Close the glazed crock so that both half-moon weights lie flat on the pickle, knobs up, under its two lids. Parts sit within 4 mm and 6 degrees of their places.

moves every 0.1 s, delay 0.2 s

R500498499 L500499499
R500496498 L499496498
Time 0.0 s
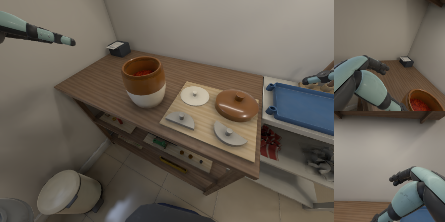C550 R569531301469559575571462559080t513490603i518589604m503590605e626520210 L445522316549551571583497445081t513510603i518411604m503411605e385502226

R499491497e498490497 L499491497e500492498
R499485497501500500500e496479494 L499485497501500500500e500482498
R499479497e495471492 L499479496e500474498
R499475497e494468492 L499476496e501472499
R499472498e493467492 L499472498e501472499
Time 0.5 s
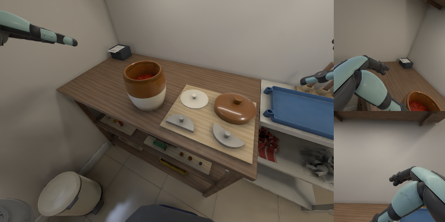C549 R570531303469558575571462559080t513490603i518589604m503590605e625521211 L446522317549550571583497445081t513510603i518411604m503411605e386504227

R500476499e494469493 L499476500e501473499
R500479500e494470494 L500479500e501474500
R500480500e494471494 L500480499e501475500
R500479499e494471494 L499479499e501475499
R500478498e493470494 L499478499e501475499
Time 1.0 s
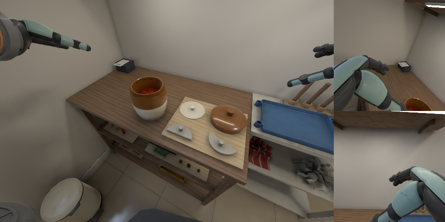C545 R571532310469559575571462559080t513490603i518589604m503590605e624518214 L448523325549550571583497445081t513510603i518411604m503411605e388503235

R500480499e493470494 L500480499e501475499
R499481499e493471495 L500481499e502476499
R499481499e493472496 L500482500e501477499
R500481500e493472496 L500481500e501477499
R500481500e493472496 L500480499e501477499
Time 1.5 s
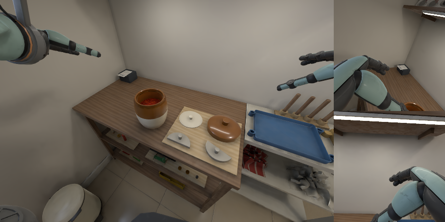C542 R573534316470559575571462559080t513490603i518589604m503590605e621515217 L449525332549550571583497444081t513510603i518411604m503411605e390502240

R500480499e493471496 L500480499e502477499
R500479499e492470495 L499480499e502476499
R500479499e491469496 L499479500e502476499
R500481500e491469496 L500480500e502476500
R500485500e491470498 L500485500e502477500
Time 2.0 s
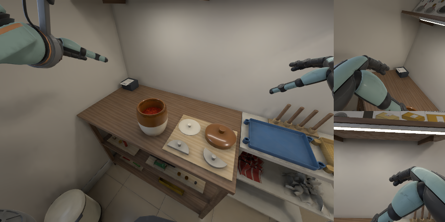C540 R574536321470559575571462559080t513490603i518589604m503590605e618511219 L450527337549550571583497444081t513510603i518411604m503411605e392501245

R500490500499500500500e492475499 L500490500e502482501
Re494486500 L500495500
L500498500499500500500
hold
hold
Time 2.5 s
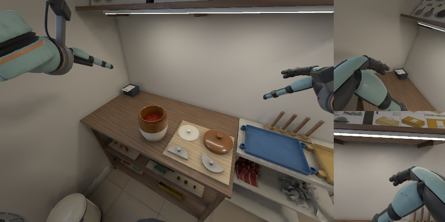C539 R575540325470559575571462559080t513490603i518589604m503590605e615506221 L451530340550550571583497444081t513510603i518411604m503411605e394499248

hold
B500501501
B502509508
B504523522
B505537536
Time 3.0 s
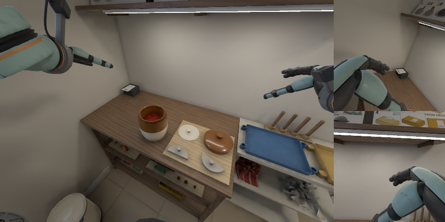C539 R575540325469559575571462559080t513490603i518589604m503590605e614505221 L451530340549551571583496444081t513510603i518411604m503411605e394499248

R488497505 B507547545
B508553550
B507552550
B506545543
L508495492 B505533532
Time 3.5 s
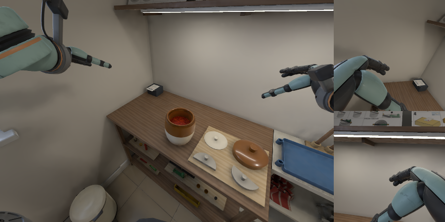C539 R574540325470560574571462559080t513490603i518589604m503590605e616504217 L450530340550551570583496444081t513510603i518411604m503411605e397500248

B503518518
L512495494501500501500
hold
hold
hold
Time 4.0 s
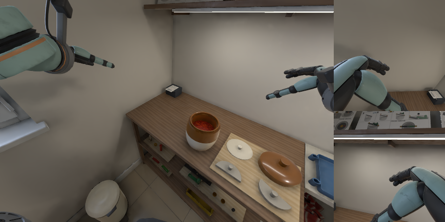C539 R576540324470559575571462559080t513490603i518589604m503590605e617507220 L452530340550550571583497444081t513510603i518411604m503411605e396498248

hold
hold
hold
hold
L504497497
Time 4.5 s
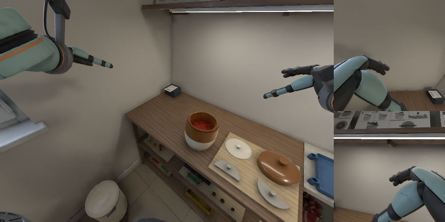C539 R575540325470559575571462559080t513490603i518589604m503590605e615505221 L451530340550550571583496444081t513510603i518411604m503411605e395499248

hold
R501499499
R500502499499501503500 L498499500
R502506498496502508500
R505511497494503513500e502502497
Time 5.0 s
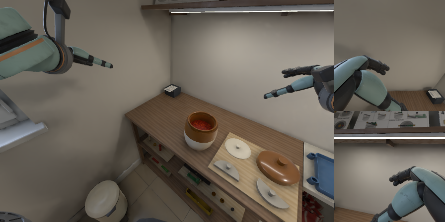C539 R575540325469559575572463559080t513490603i518589604m503590605e614506221 L451530340550550571583497444081t513510603i518411604m503411605e394499248

R508517495492505518500e502502496
R510522493489507524500e505505495
R510525492488509530500e507507494
R509526491487511536500e507508494
R507526490486513541500e508510493
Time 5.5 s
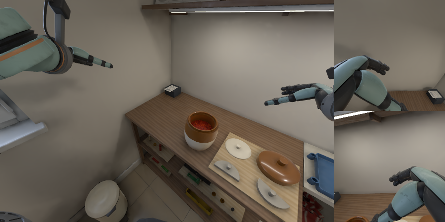C539 R579550322455557569584500554080t513490603i518589604m503590605e617508219 L451530340550550571583496444081t513510603i518411604m503411605e394499248

R504525489486516546500e509511493
R503523489485520551500e509513493
R502519491485523555500e509514493
R503516494486526558500e510516494
R506513498486529560500e510516494
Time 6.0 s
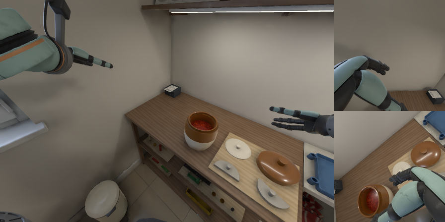C539 R581563317440526575558579520080t513490603i518589604m503590605e621514215 L451530340550550571583496444081t513510603i518411604m503411605e394499248

R510511501486532561500e510517495
R516511503485535562500e510520495
R522513504485537562500e510520494
R527519504484539561500
R530525502483541559500
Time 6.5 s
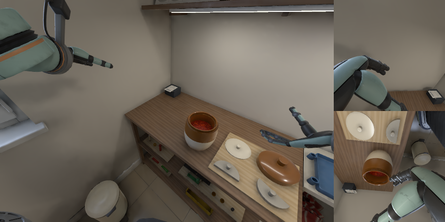C539 R589570319485499599448585493080t513490603i518589604m503590605e627524212 L451530340550550571583496444081t513510603i518411604m503411605e394499248

R532532499482542556500
R531539495482541553500
R527544491481540549500
R522548485480539545500
R516549480480538540500
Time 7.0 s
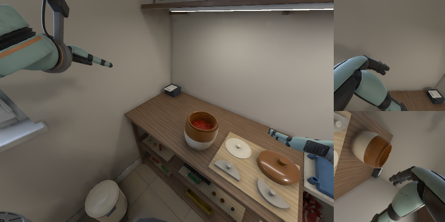C539 R608590318539549578411499545080t513490603i518589604m503590605e631535211 L451529340550550571583496444081t513510603i518411604m503411605e394499248

R511548477480535535500
R505544475481531531500
R500538475482528526500e502510504
R496532477483524522500e502507504
R494526479486519517500e501508504
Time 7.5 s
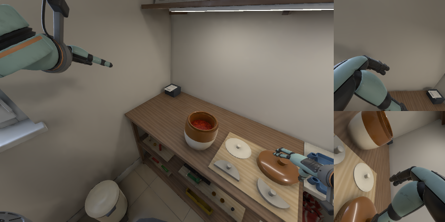C539 R614618305523594527470481593080t513490603i518589604m503590605e634545211 L451529340550550571583496444081t513510603i518411604m503411605e394499248

R494521483488515513500
R495513487491510509500
R497506492495506505500
R498501497
R499499499
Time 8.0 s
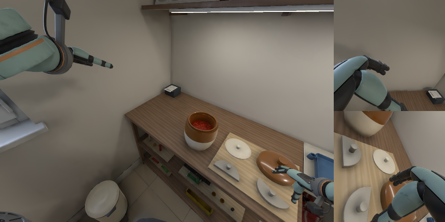C539 R611632295501600501502499600080t513490603i518589604m503590605e635550213 L451530340550550571583497444081t513510603i518411604m503411605e394499248

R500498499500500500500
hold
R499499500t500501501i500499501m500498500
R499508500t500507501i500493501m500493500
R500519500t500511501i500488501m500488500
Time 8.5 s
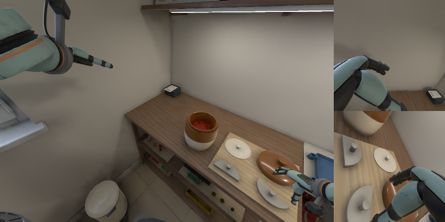C539 R611632294500600500504500600080t513490603i518589604m503590605e635550213 L451530340550550571583497444081t513510603i518411604m503411605e394499248

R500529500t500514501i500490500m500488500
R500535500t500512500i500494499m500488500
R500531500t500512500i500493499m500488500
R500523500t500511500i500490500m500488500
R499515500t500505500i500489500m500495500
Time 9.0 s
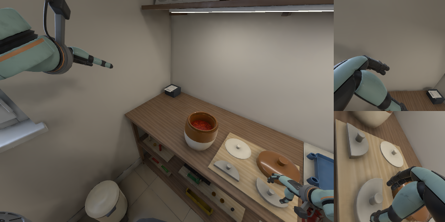C539 R611646295500600500503500600056t513506605i518575606m503573605e635562213 L451530340550550571583497444081t513510603i518411604m503411605e394499248

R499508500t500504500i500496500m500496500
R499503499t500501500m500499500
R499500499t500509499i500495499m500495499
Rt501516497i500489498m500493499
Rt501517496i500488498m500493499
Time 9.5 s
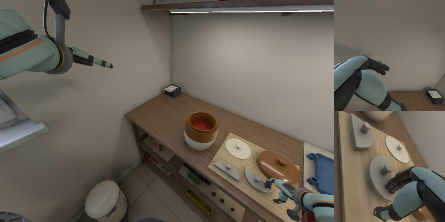C539 R612653295500600500503500600038t513514605i518566606m504564605e634570214 L451530340550550571583496444081t513510603i518411604m503411605e394499248

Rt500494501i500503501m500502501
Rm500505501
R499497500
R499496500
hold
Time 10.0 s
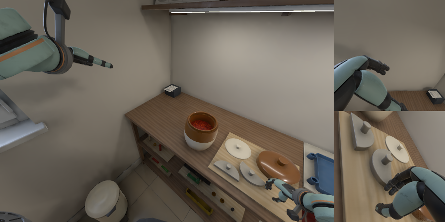C539 R612653295500600500503500600031t513518604i518562606m504562605e634570214 L451530340550550571583497444081t513510603i518411604m503411605e394499248

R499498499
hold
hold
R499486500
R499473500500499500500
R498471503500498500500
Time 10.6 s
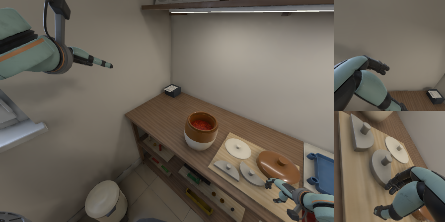C539 R611652295500600500504500600035t513515605i518563606m504563605e634569214 L451530340550550571583497444081t513510603i518411604m503411605e394499248

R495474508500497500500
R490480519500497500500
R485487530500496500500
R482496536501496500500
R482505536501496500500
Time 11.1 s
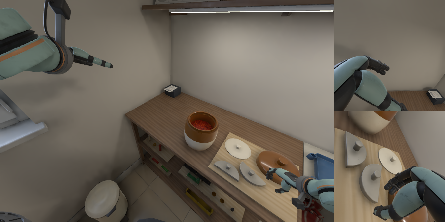C539 R608639301500600500499500600035t513515605i518563606m504563605e635561217 L451530340550550571583497444081t513510603i518411604m503411605e394499248

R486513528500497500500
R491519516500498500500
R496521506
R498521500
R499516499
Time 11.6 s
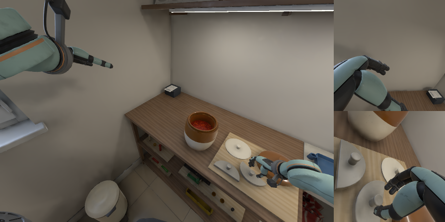C539 R601646316500600500493500600035t513515605i518563606m504563605e633575229 L451530340550551571583496444081t513510603i518411604m503411605e394499248

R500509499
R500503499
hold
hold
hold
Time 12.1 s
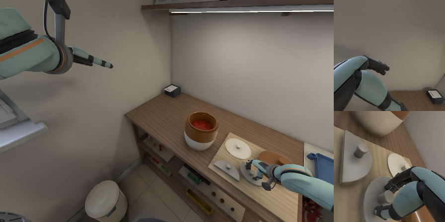C539 R601653316500600500493500600035t513515605i518563606m504563605e631581230 L451530340550550571583496444081t513510603i518411604m503411605e394499248

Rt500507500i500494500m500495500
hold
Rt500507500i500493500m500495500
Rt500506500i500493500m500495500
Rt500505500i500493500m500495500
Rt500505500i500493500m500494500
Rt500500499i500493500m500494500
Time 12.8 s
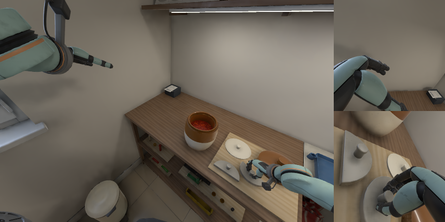C539 R601653316500600500493500600021t513523605i518555606m504557605e631581230 L451530340550550571583496444081t513510603i518411604m503411605e394499248

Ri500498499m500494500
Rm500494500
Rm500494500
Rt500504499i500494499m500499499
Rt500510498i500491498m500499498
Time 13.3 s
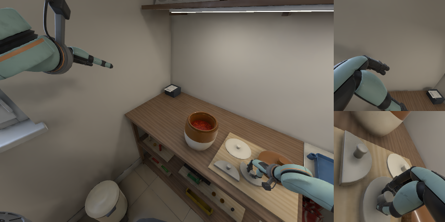C539 R601653316500600500493500600014t513523604i518551606m504549606e631581230 L451530340550550571583496444081t513510603i518411604m503411605e394499248

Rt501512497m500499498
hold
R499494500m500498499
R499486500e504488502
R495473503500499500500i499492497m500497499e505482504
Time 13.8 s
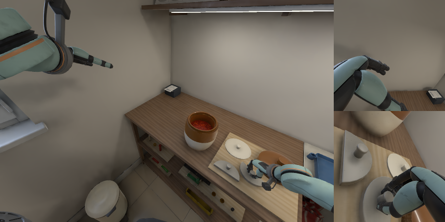C539 R601653316500600500493500600012t513524604i519549606m503548605e631581230 L451530340550550571583496444081t513510603i518411604m503411605e394499248

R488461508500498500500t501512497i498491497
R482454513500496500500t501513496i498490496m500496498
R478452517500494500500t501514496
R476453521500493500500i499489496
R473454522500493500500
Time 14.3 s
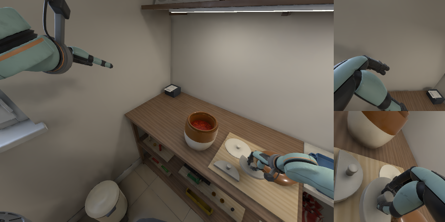C539 R597637320500600500490500599012t513524604i518549606m503548605e632573234 L451530340550550571583497444081t513510603i518411604m503411605e394499248

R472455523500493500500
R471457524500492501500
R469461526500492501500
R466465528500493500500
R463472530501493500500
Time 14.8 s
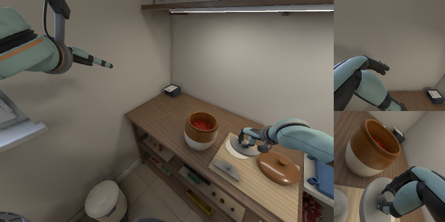C539 R582613332500600500476500597011t512524604i517549606m503548605e630566249 L451530340549551571583497444081t513510603i518411604m503411605e394499248

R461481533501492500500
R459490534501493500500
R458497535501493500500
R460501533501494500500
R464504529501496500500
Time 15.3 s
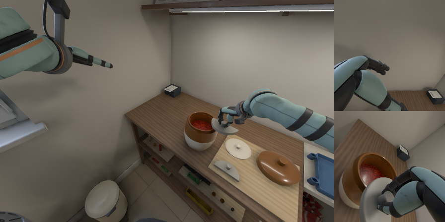C539 R562601350500600500462500593011t512524604i517549606m503548605e617565271 L451530340549550571583496444081t513510603i518411604m503411605e394499247

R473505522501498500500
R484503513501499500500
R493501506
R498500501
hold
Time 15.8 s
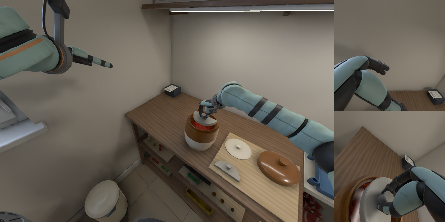C539 R545604365500600499455501590011t512524604i517549606m503548605e600567285 L451530340550550571583496444081t513510603i518411604m503411605e394499247

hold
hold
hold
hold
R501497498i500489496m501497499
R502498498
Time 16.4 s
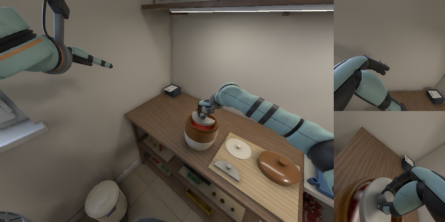C539 R544604365500600500456500590011t512524604i517549606m503548605e599567286 L451530340550550571583496444081t513510603i518411604m503411605e394499247

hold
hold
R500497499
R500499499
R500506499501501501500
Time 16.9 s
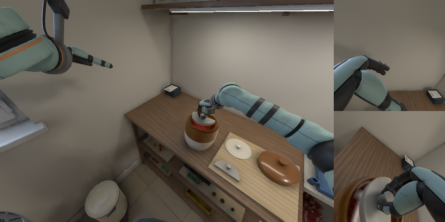C539 R544604365500600500456500590011t512524604i518549606m503548605e599567286 L451530340550550571583496444081t513510603i518411604m503411605e394499247

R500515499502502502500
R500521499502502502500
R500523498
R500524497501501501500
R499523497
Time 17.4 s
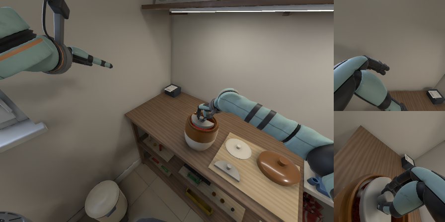C539 R544611366498600502458497590011t512524604i518549606m503548605e599572285 L451530340550550571583496444081t513510603i518411604m503411605e394499247

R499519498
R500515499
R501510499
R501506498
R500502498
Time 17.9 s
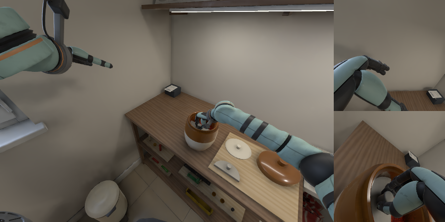C539 R544624365497600503458496591011t512524604i518549606m503548605e598579283 L451530340550550571583496444081t513510603i518411604m503411605e394499247

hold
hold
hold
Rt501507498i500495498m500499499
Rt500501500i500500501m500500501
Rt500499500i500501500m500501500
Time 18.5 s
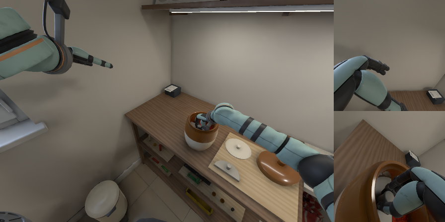C539 R544625366497600503458496591012t512524604i518549606m503548605e598580283 L451530340550550571583496444081t513510603i518411604m503411605e394499248

R500499499t500498500i500501500m500502500
R500498499t500498500i500502499m500502499
R501495498t500497500i500503500m500503500
R501485498t500493500i499510499m500509500
R500476499t501496500i499508499
R501468498t501499500
R502464496t501502500
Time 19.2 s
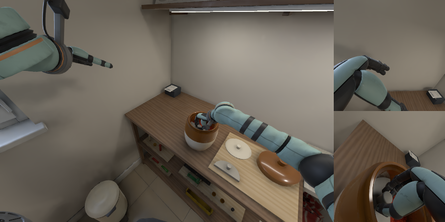C539 R544623365497600503458496591022t512520604i518554606m503553605e598578283 L451530340550550571583496444081t513510603i518411604m503411605e394499247

R508470489500499500500t500502500
R516478479499497500500
R525488468499494499500
R531497460499491499500
R533508458499490499500
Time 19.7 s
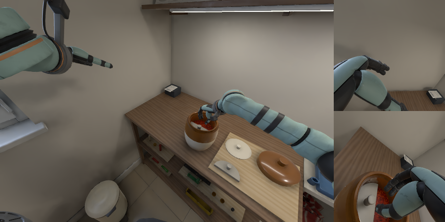C539 R548607361497600503457496590027t513519604i517560605m503559605e605571281 L451530340550550571583496444081t513510603i518411604m503411605e394499247

R532518459499490500500
R529527462498490500500
R527533465498490499500
R524537468499490499500
R522539471499490499500
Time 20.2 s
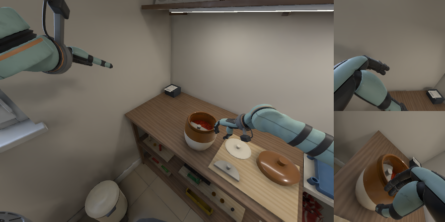C539 R564614340498600502441498581027t513519604i517560605m503559605e622573262 L451530340550550571583496444081t513510603i518411604m503411605e393499248

R519540474499491499500
R516538479499493499500
R510528487
R504518493
R500508497
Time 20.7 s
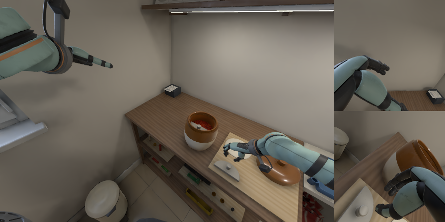C539 R576636325500600500428500570027t513519604i517560605m503559605e627580247 L451530340550550571583496444081t513510603i518411604m503411605e394499248

R499501499
hold
hold
R500498499500499500500
hold
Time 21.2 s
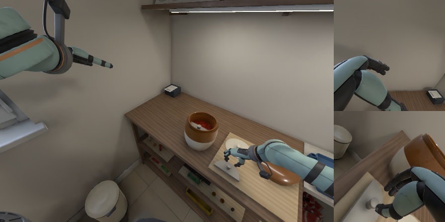C539 R577641323500600500428500569027t513519604i517560605m503559605e627583245 L451530340550550571583496444081t513510603i518411604m503411605e394499248

R499504499t500496500i500504500m500504500
R499515499
R500521499
R500521499
R500516499
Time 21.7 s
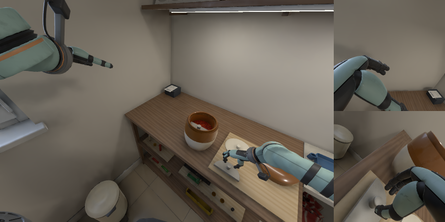C539 R577646323500600499427500569034t513516604i517563605m503563605e626584245 L451530340550550571583496444081t513510603i518411604m503411605e394499248

R500510499501500500500
R499505499
hold
hold
hold
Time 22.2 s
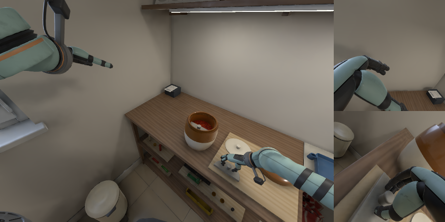C539 R577653323500600500427500569035t512516604i517564605m503563605e624589245 L451530340550550571583496444081t513510603i518411604m503411605e394499248

Rt500505500i500496500m500495500
hold
Rt500505500i500496500m500495500
Rt500504500i500496500m500495500
Rt500504500i500496500m500495500
Ri500496500m500495500
Rt500504500i500496500m500495500
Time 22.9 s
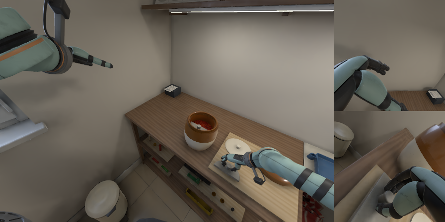C539 R577653323500600500427500569024t513521604i517559605m503557605e624589245 L451530340550550571583496444081t513510603i518411604m503411605e394499248

Ri500496500m500495500
Rt500499500i500496500m500495500
Ri500496500m500499500
Ri500496500
R500499499t500501500i501500500m500499499
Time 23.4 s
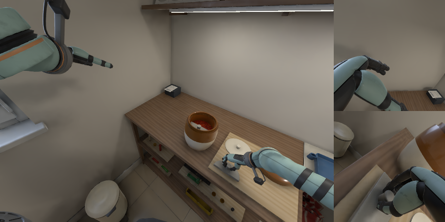C539 R577653323500600500427500569015t513524605i517553605m503550606e624589245 L451530340550550571583496444081t513510603i518411604m503411605e394499248

Rt500507499i500498499m500497499
Rt501512497i500496498m500496498
R500495499t501509498m500497499
R500487499t501509498i500495499m500496499
R499475501i500495498
R498464502t500510497i499493498m501495498
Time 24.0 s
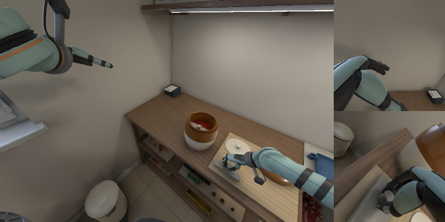C539 R577652323500600500427500569012t513525604i518551605m503549605e624589245 L451530340550550571583496444081t513510603i518411604m503411605e394499248

R497454504t500512496
R495449507i499493498
R493449511
R492451515i500492497m500495497
R491452520
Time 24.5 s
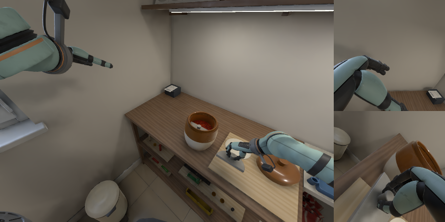C539 R575630326500600500427500569012t513526604i517551605m504549605e627579247 L451530340550550571583497444081t513510603i518411604m503411605e394499248

R489455524
R486460528
R483466533
R481475539
R480485543
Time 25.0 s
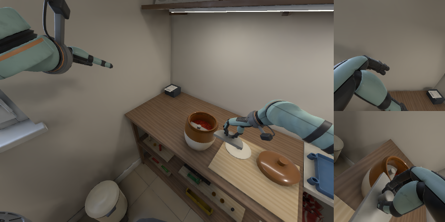C539 R569607340500600500427500569011t513525604i518550605m503549605e624568260 L451530340550550571583497444081t513510603i518411604m503411605e394499248

R479493544
R479499545
R480502542
R483504536
R487504527
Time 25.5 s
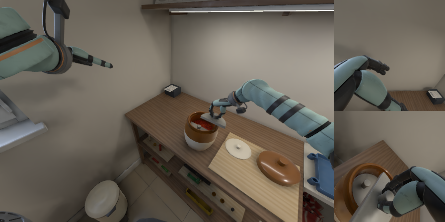C539 R558602364500600499427500568011t513525604i518550605m503549605e606566281 L451530340549550571583496444081t513510603i518411604m503411605e394499247

R492503516
R497502507
hold
hold
hold
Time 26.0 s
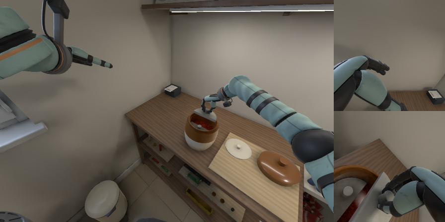C539 R553604375500600500427500568011t513525604i518550605m503549605e591565291 L451530340550550571583496444081t513510603i518411604m503411605e394499247

hold
R500507499500501500500
R500516499500502500500
R500521499500502501500
R501523499
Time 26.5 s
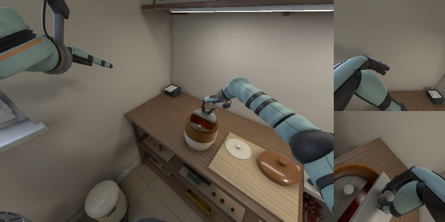C539 R553607376500600500428500569011t513525604i518550605m503549605e590566291 L451530340550550571583496444081t513510603i518411604m503411605e394499247

R502523499500501500500
R502523500
R501519499
R500514499t502512496
R500509499
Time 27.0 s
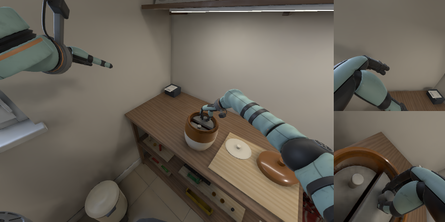C539 R554621376499600499429500571011t513525604i518550605m503549605e588573290 L451530340550550571583496444081t513510603i518411604m503411605e394499247

R500505498
R500502498
hold
hold
Rt501509497i499495498m500497499
Rt500503500i500498500m500499500
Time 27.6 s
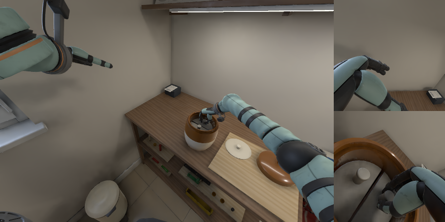C539 R554625376499600500429500571011t513525604i518550605m503548605e586576290 L451530340550550571583496444081t513510603i518411604m503411605e394499247

Rt500499500i500501500m500501500
R501498498t500499500i500501500m500501500
R501497498t500498500i500502500m500502500
R500495499t500498500i500502500m500503500
R500486499t500495500i500506500m500507500
R501477498t500497500m500508500
R501468498e508483501
R502462498i500502500
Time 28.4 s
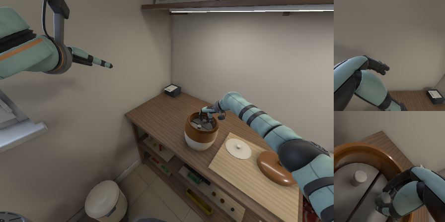C539 R554622376499600500429500571022t513520604i518556605m503555605e587575290 L451530340550550571583496444081t513510603i518411604m503411605e394499247

R509468495500502501500
R516477491500505503500
R523487488500510505500
R528495487500514506500
R529502487500516507500
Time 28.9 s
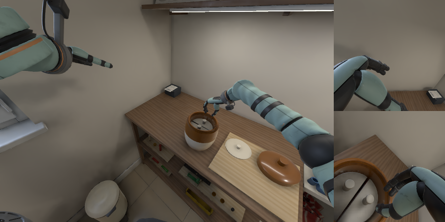C539 R559606374497600500434498575027t513520604i518559605m503559605e595567288 L451530340550550571583496444081t513510603i518411604m503411605e394499247

R527507487500516507500
R525509487500516507500
R524511488500516507500
R523513488500516506500
R522514488500516506500
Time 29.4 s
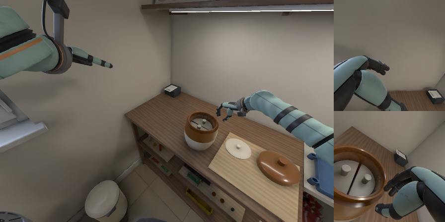C539 R573610368484599503460491591027t513520604i518559605m503559605e610570277 L451530340550550571583496444081t513510603i518411604m503411605e394499247

R522514489501516507500
R522514489501516507500
R522515489500516506500
R521515489500516506500
R520516489500516507500e509505483
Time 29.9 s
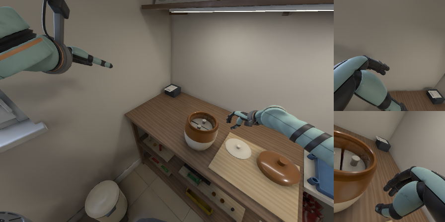C539 R585618362474596511492487599027t513520604i518559605m503559605e619575265 L451530340550550571583496444081t513510603i518411604m503411605e394499248

R521516489500516507500
R520516489500516506500
R520517489500517506500
R520518489501516506500
R519518490501516506500
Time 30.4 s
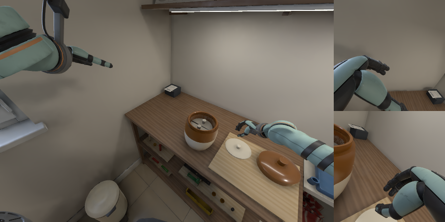C539 R596628357467592520524488596027t513520604i518559605m503559605e624578255 L451530340550550571583496444081t513510603i518411604m503411605e394499248

R519522490500515506500
R518525491500513505500
R511521494500508503500
R505515497
R501507499
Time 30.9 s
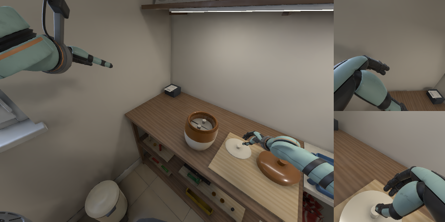C539 R607640352464588530551492586027t513520604i518559605m503559605e624587248 L451530340550550571583496444081t513510603i518411604m503411605e394499248

hold
hold
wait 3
R499498500
hold
hold
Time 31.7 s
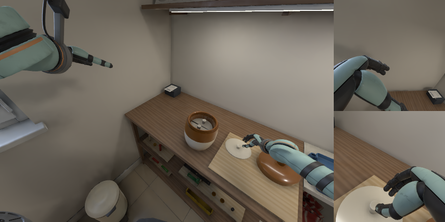C539 R607643352464588530551492585027t513520604i518559605m503559605e623590247 L451530340550550571583496444081t513510603i518411604m503411605e394499248

hold
R497509501t500496500i500505500m501504500
R495520502501500500500
R495522503
R496519503
R497513502
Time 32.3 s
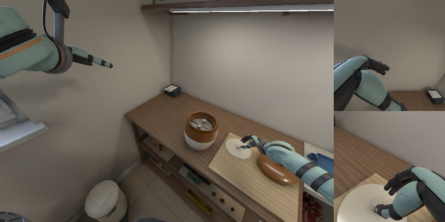C539 R606648353464588531551491585032t513517604i518562605m504562605e620592249 L451530340550550571583496444081t513510603i518411604m503411605e394499248

R498507500500501499500
R498503500
hold
R500499499
hold
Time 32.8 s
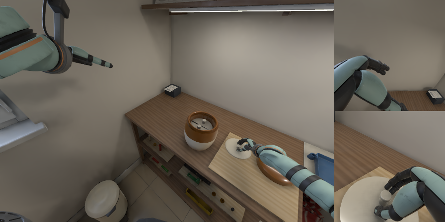C539 R605655354464588531552491585035t513516604i518564605m504563605e617597250 L451530340550550571583496444081t513510603i518411604m503411605e394499248

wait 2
Rt499504500i500496500m500496500
hold
Rt499504500i500496500m500496500
Rt500504500i500496500m499496500
Ri500496500m499496500
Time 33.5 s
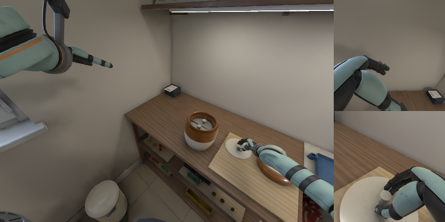C539 R605655354464588531552491585029t513519604i518560605m504560605e617597251 L451530340550550571583496444081t513510603i518411604m503411605e394499248

Rt500503500i500496500m500496500
Rt500503500i500496500m500496500
Rt500504500i500496500m500496500
Ri500496500m500496500
Rt500501500i500499500m500496500
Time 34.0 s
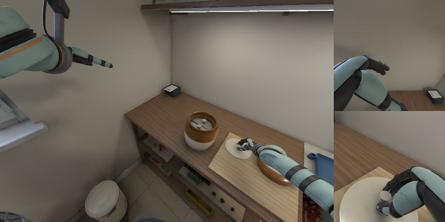C539 R605655354465588531552491585019t513523604i518554605m504556605e617597250 L451530340550550571583496444081t513510603i518411604m503411605e394499248

Rt500499500i499501500m500496500
Rm500496500
Rm500496500
Rm500495500
Rt500503500i500498500m499500500
Rt500508498i500495499m500499499
Rt501511497i500493498m500498498
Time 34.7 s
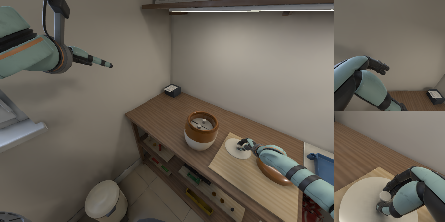C539 R605655354465588531552491585017t513523605i517555605m504550605e617597250 L451530340550550571583496444081t513510603i518411604m503411605e394499248

Rt501510497i500493498m500497499
R500495499i500493498m500496499
R500487499
R499475500t501508498i500494498
R497462500t500507498i500496498m500497499
R496451499
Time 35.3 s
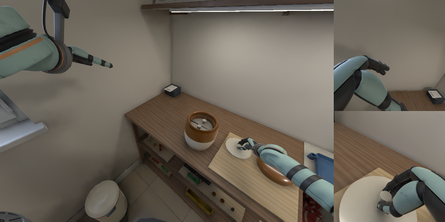C539 R605653354465588531552491585013t513525604i518552605m503550605e618596250 L451530340550550571583496444081t513510603i518411604m503411605e394499248

R494447500t501508498i499495499e514474500
R491446501t501510498i499494499e511473503
R488447502e508476505
R482450504e504480509
R475456507e499485515
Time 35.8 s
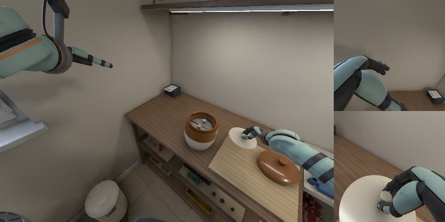C539 R603628355465588531552491585013t512525604i517552605m503550605e624585249 L451530340550550571583497444081t513510603i518411604m503411605e394499248

R467464509
R457475511
R451484513
R450492513500499500500
R449497513
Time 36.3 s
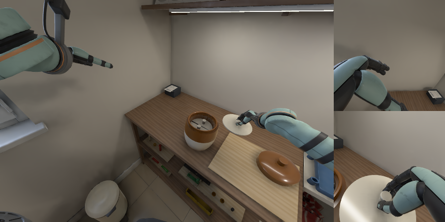C539 R587608359465588531552491585013t513526604i517552605m503550605e622578258 L451530340550550571583497444081t513510603i518411604m503411605e394499248

R449498513
R453499512
R458499511
R468499508e479501517
R480499504e487499511
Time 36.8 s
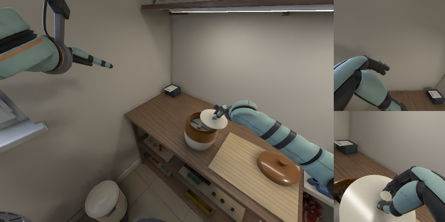C539 R559607367465588531551491585013t513526604i517552605m503550605e607582274 L451530340550550571583496444081t513510603i518411604m503411605e394499247

R490499501
hold
hold
hold
hold
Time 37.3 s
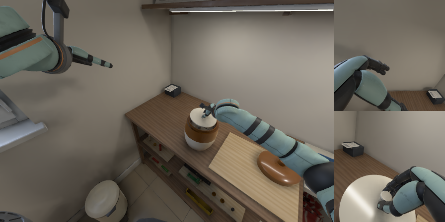C539 R549607370464588531551491585013t513526604i517552605m503550605e601582280 L451530340550550571583496444081t513510603i518411604m503411605e394499247

hold
hold
hold
R501498498
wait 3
R500505500496500497500
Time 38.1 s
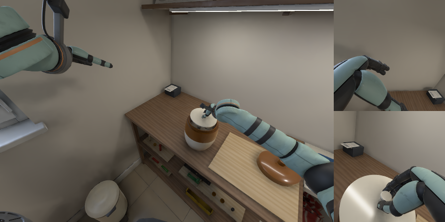C539 R549607370464588531551491585013t513526604i517552605m503550605e601583280 L451530340550550571583496444081t513510603i518411604m503411605e394499247

R500512501492500493500
R500514500
R500513499
R500509498500500500500
R501505497
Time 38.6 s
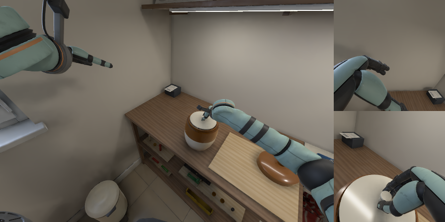C539 R549613370470592524551494586013t513526604i517552605m503550605e598582282 L451530340550550571583496444081t513510603i518411604m503411605e394499247

R501502498
hold
hold
hold
Rt501505499i500497499m500499500
R500498499t499500500i500501500m500500501
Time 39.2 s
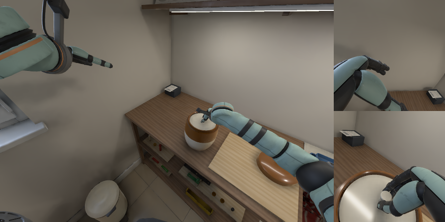C539 R549615370470592524551494586013t513526604i517552605m503550605e598584281 L451530340550550571583496444081t513510603i518411604m503411605e394499248

Rt500499500m500501500
Rt500498500i500501500m500502500
R500497499t500498500i500502500m500503500
R501494499t500498500i500503500m500503500
R501487499t500493500i500508500m500510500
R502480498t500487500i500513500m500514500
R509479494t500487500i500512500m500514500
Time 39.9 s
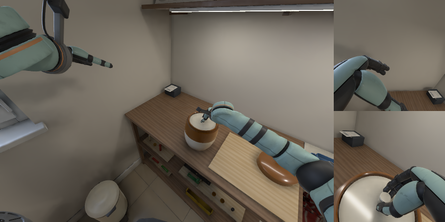C539 R549614370470592524551494586021t512522605i517556605m503554605e598584281 L451530340550550571583496444081t513510603i518411604m503411605e394499247

R517481489500501500500t500492500
R529485483501503500500e525492485
R540491477502504499500
R545498474502505499500
R546502474502506500500
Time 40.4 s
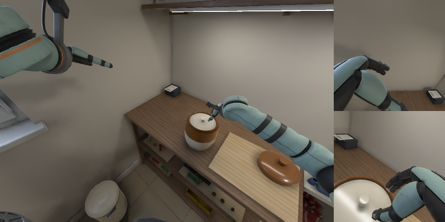C539 R560605365471592526553493584048t512509605i517569606m503569605e605579278 L451530340550550571583496444081t513510603i518411604m503411605e394499247

R545505474502507500500
R545508475502507499500
R544510475502507499500
R544510474502507499500
R543511474502507499500e518493463
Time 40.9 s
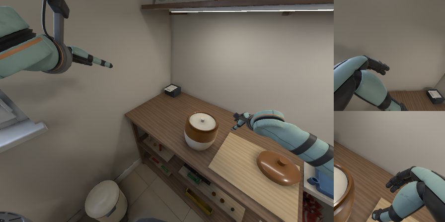C539 R585608352476591534563488577048t512509605i517569605m503569605e621580259 L451530340550550571583496444081t513510603i518411604m503411605e394499248

R543512475503507499500
R543512475503507499500
R543513474502507500500
R543513475502507500500
R542514476502507499500
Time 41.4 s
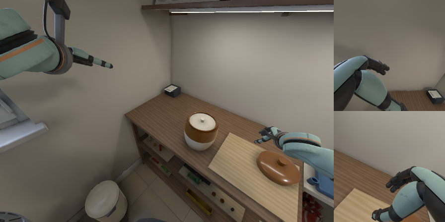C539 R609615338482589541573484567048t512509605i517569605m503569605e631577238 L451530340550550571583497444081t513510603i518411604m503411605e394499248

R542515476503507499500e505490473
R542516476503507499500
R537518479502505499500
R532519483501503499500
R521516489
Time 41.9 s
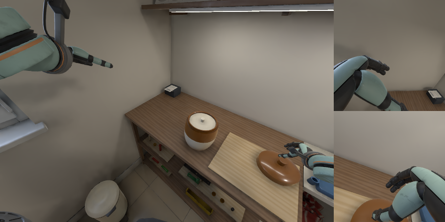C539 R633624325488587547580481557048t512509605i517569605m503569605e634572222 L451530340550550571583496444081t513510603i518411604m503411605e394499248

R510512495500501500500
R504506499
hold
hold
hold
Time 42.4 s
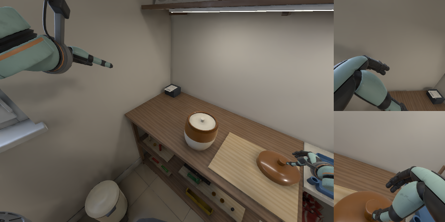C539 R641632322489587548581480555048t512509605i517569605m503569605e633574218 L451530340550550571583497444081t513510603i518411604m503411605e394499248

hold
hold
R498498499
R498497500
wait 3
R498510502
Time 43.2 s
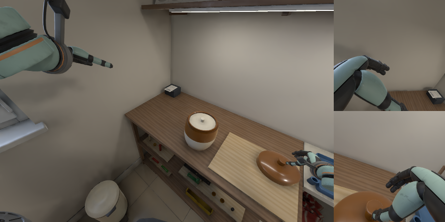C539 R641631322489587548581480555048t512509605i517569605m503569605e633574218 L451530340550550571583497444081t513510603i518411604m503411605e394499248

R497520504
R498521505
R498518505
R498513504e496511506
R499507502e498505504
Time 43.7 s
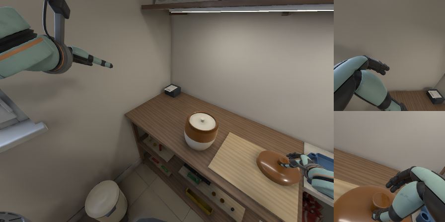C539 R640640324489587548581480555048t512509605i517569605m503569605e632581220 L451530340550550571583497444081t513510603i518411604m503411605e394499248

R499502500e499503501
Re499502500
hold
hold
Rt500502500i500498500m500497500
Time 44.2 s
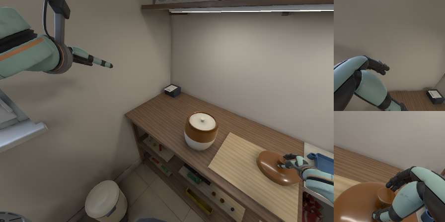C539 R640643325489587548581480555048t512509605i517569605m503569605e630584221 L451530340550550571583497444081t513510603i518411604m503411605e394499248

Rt500505500i500495500m500495500
Rm500495500
Rt500505500i500495500m500495500
Rt500505500i500495500m500495500
Ri500495500m500495500
Rt500505500i500494500m500495500
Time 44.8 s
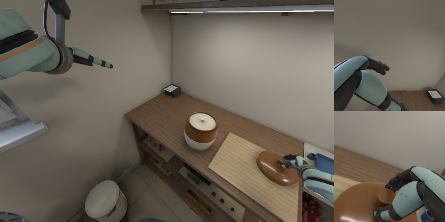C539 R640643325489587548581480555038t512513605i517564606m503564605e630584221 L451530340550550571583497444081t513510603i518411604m503411605e394499248

Rt500505500i500499500m500495500
Rt500501500m500495500
Rm500495500
Rt501507498i500494499m500499499
Rt501517496i500488497m500496498
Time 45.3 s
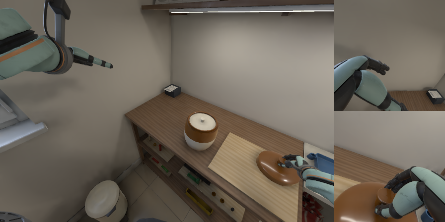C539 R640643325489587548581480555029t512517605i517561606m503557606e630584221 L451530340550550571583497444081t513510603i518411604m503411605e394499248

Rt502521495i500487497m501495498
hold
R499496499t501519495m500494498
R499489499i499487497
R497480500501500499500t501520494i499486496m500493497
R489468504t502523493i499485496m501492497
R480458508t504526491i500484495e506481507
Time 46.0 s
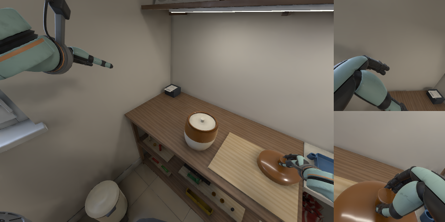C539 R640641325489587548581480555025t512519605i518559605m503556605e630583221 L451530340550551571583497444081t513510603i518411604m503411605e393499248

R471455512e504485512
R466457515500500500500e502490516
R464459517e500495521
R463461517e498499524
R462462517e495502528
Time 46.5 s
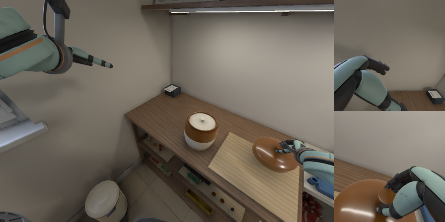C539 R627621331490587548582479554024t512520605i518558605m504556605e633576225 L451530340550550571583497444081t513510603i518411604m503411605e394499248

R461463518e493503532
R459466519e489504537
R457469519e486506540
R456473520e482506542
R455478521e477506544
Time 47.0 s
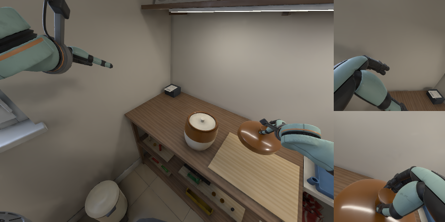C539 R605602342490587548582479554024t512520605i519558605m504556605e629578242 L451530340549550571583497444081t513510603i518411604m503411605e393499248

R453482522e473506544
R452488522e469506543
R452493522e466506540
R451496522e463504537
R451498522t505525491m500491496e461502534
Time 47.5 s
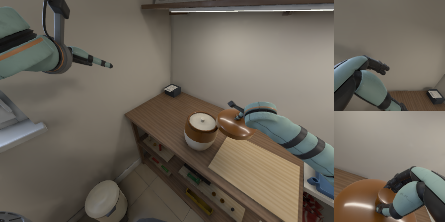C539 R580594355490587548581479554024t512520605i519558605m504556605e616581266 L451530340549551571583496444081t513510603i518411604m503411605e394499247

R453498521e460499531
R457498519e463497526
R463498516e467496520
R476498510e477496513
R487497505
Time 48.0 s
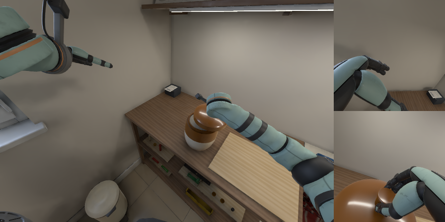C539 R554594367490587548581479554024t514520605i518558605m503556605e595582284 L451530340550550571583496444081t513510603i518411604m503411605e394499247

R496498501
hold
R501497498
hold
hold
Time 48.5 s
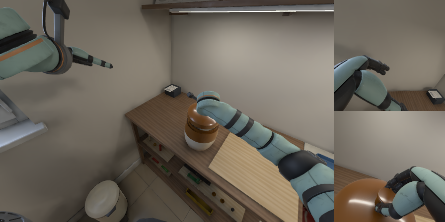C539 R549595370490587548581479554024t514520605i518557605m503556604e588581288 L451530340550550571583496444081t513510603i518411604m503411605e394499247

hold
R502497497
hold
Rt502525492m501492498
hold
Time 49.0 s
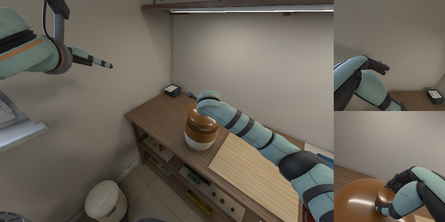C539 R549595370490587548581479554024t514520605i518557605m503556604e588581287 L451530340550550571583496444081t513510603i518411604m503411605e394499247

hold
R501505499493500502500
R502512500488500503500
R502514500491500502500
R501513499496500501500
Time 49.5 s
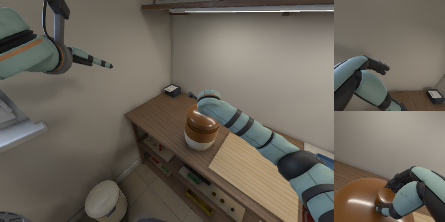C539 R549597370488590542582485556024t514520605i519557605m504556605e587581288 L451530340550550571583496444081t513510603i518411604m503411605e394499247

R501509498
R501505498
R501501498
hold
hold
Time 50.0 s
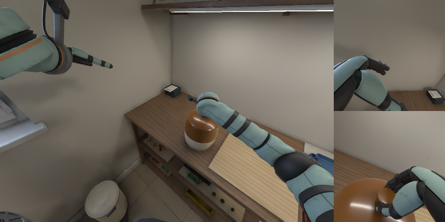C539 R550604371487592537582489556024t513520605i519557605m504556605e586583287 L451530340550550571583496444081t513510603i518411604m503411605e394499247

hold
R500499499t501513497i499493498m500496498
Rt500501500i500500501m500499500
Rt500499500i500501500m500501500
Rt500499500i500501500m500502500
R500497499t500498500i500502500m500502500
R501494498t500498500i500502500m500503500
R501485495t500493499i500509499m500508500
R501476491t500489499i499514499m500513500e504492502
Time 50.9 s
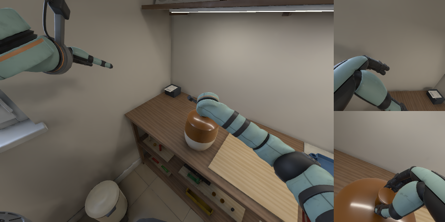C539 R549604371487592537582489556029t513517605i519560606m504558605e586583288 L451530340550550571583496444081t513510603i518411604m503411605e394499247

R502468481t500485500i499517500m500517500e507493500
R503463471t500484500i499516500m500518500e508497498
R503464463t500484499i500513500m499517500e508502496
R504469460t500488499m499512500e508503495
R503475464i500506499e515489497
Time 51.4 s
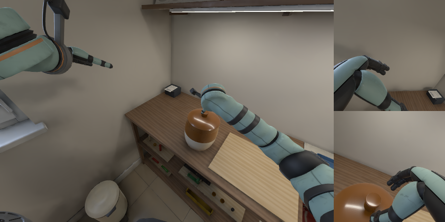C539 R550590363487592537582489556065t513501605i518579605m504577606e589581287 L451530340550550571583496444081t513510603i518411604m503411605e394499247

R501481472500500500500e532449499
R502491483e530447498
R504497493
hold
hold
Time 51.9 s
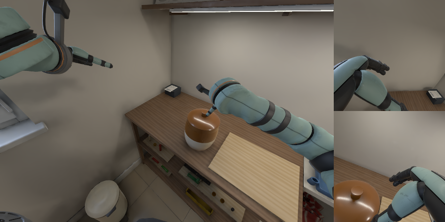C539 R551579347487592538582488556080t513489603i518588604m503589606e600567286 L451530340550550571583496444081t513510603i518411604m503411605e394499248

hold
hold
hold
hold
hold
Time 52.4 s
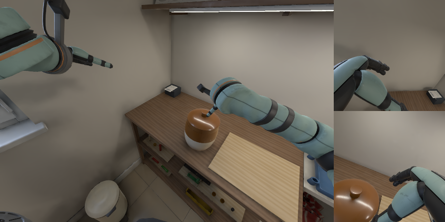C539 R551579347487592537582489556080t513489603i518589604m503589606e601566285 L451530340550550571583496444081t513510603i518411604m503411605e394499247

hold
hold
hold
hold
hold
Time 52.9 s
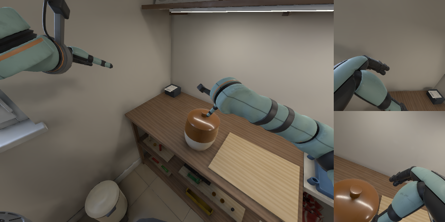C539 R551579347487592537582489556080t513489603i518589604m503589606e601566285 L451530340550550571583496444081t513510603i518411604m503411605e394499247

done
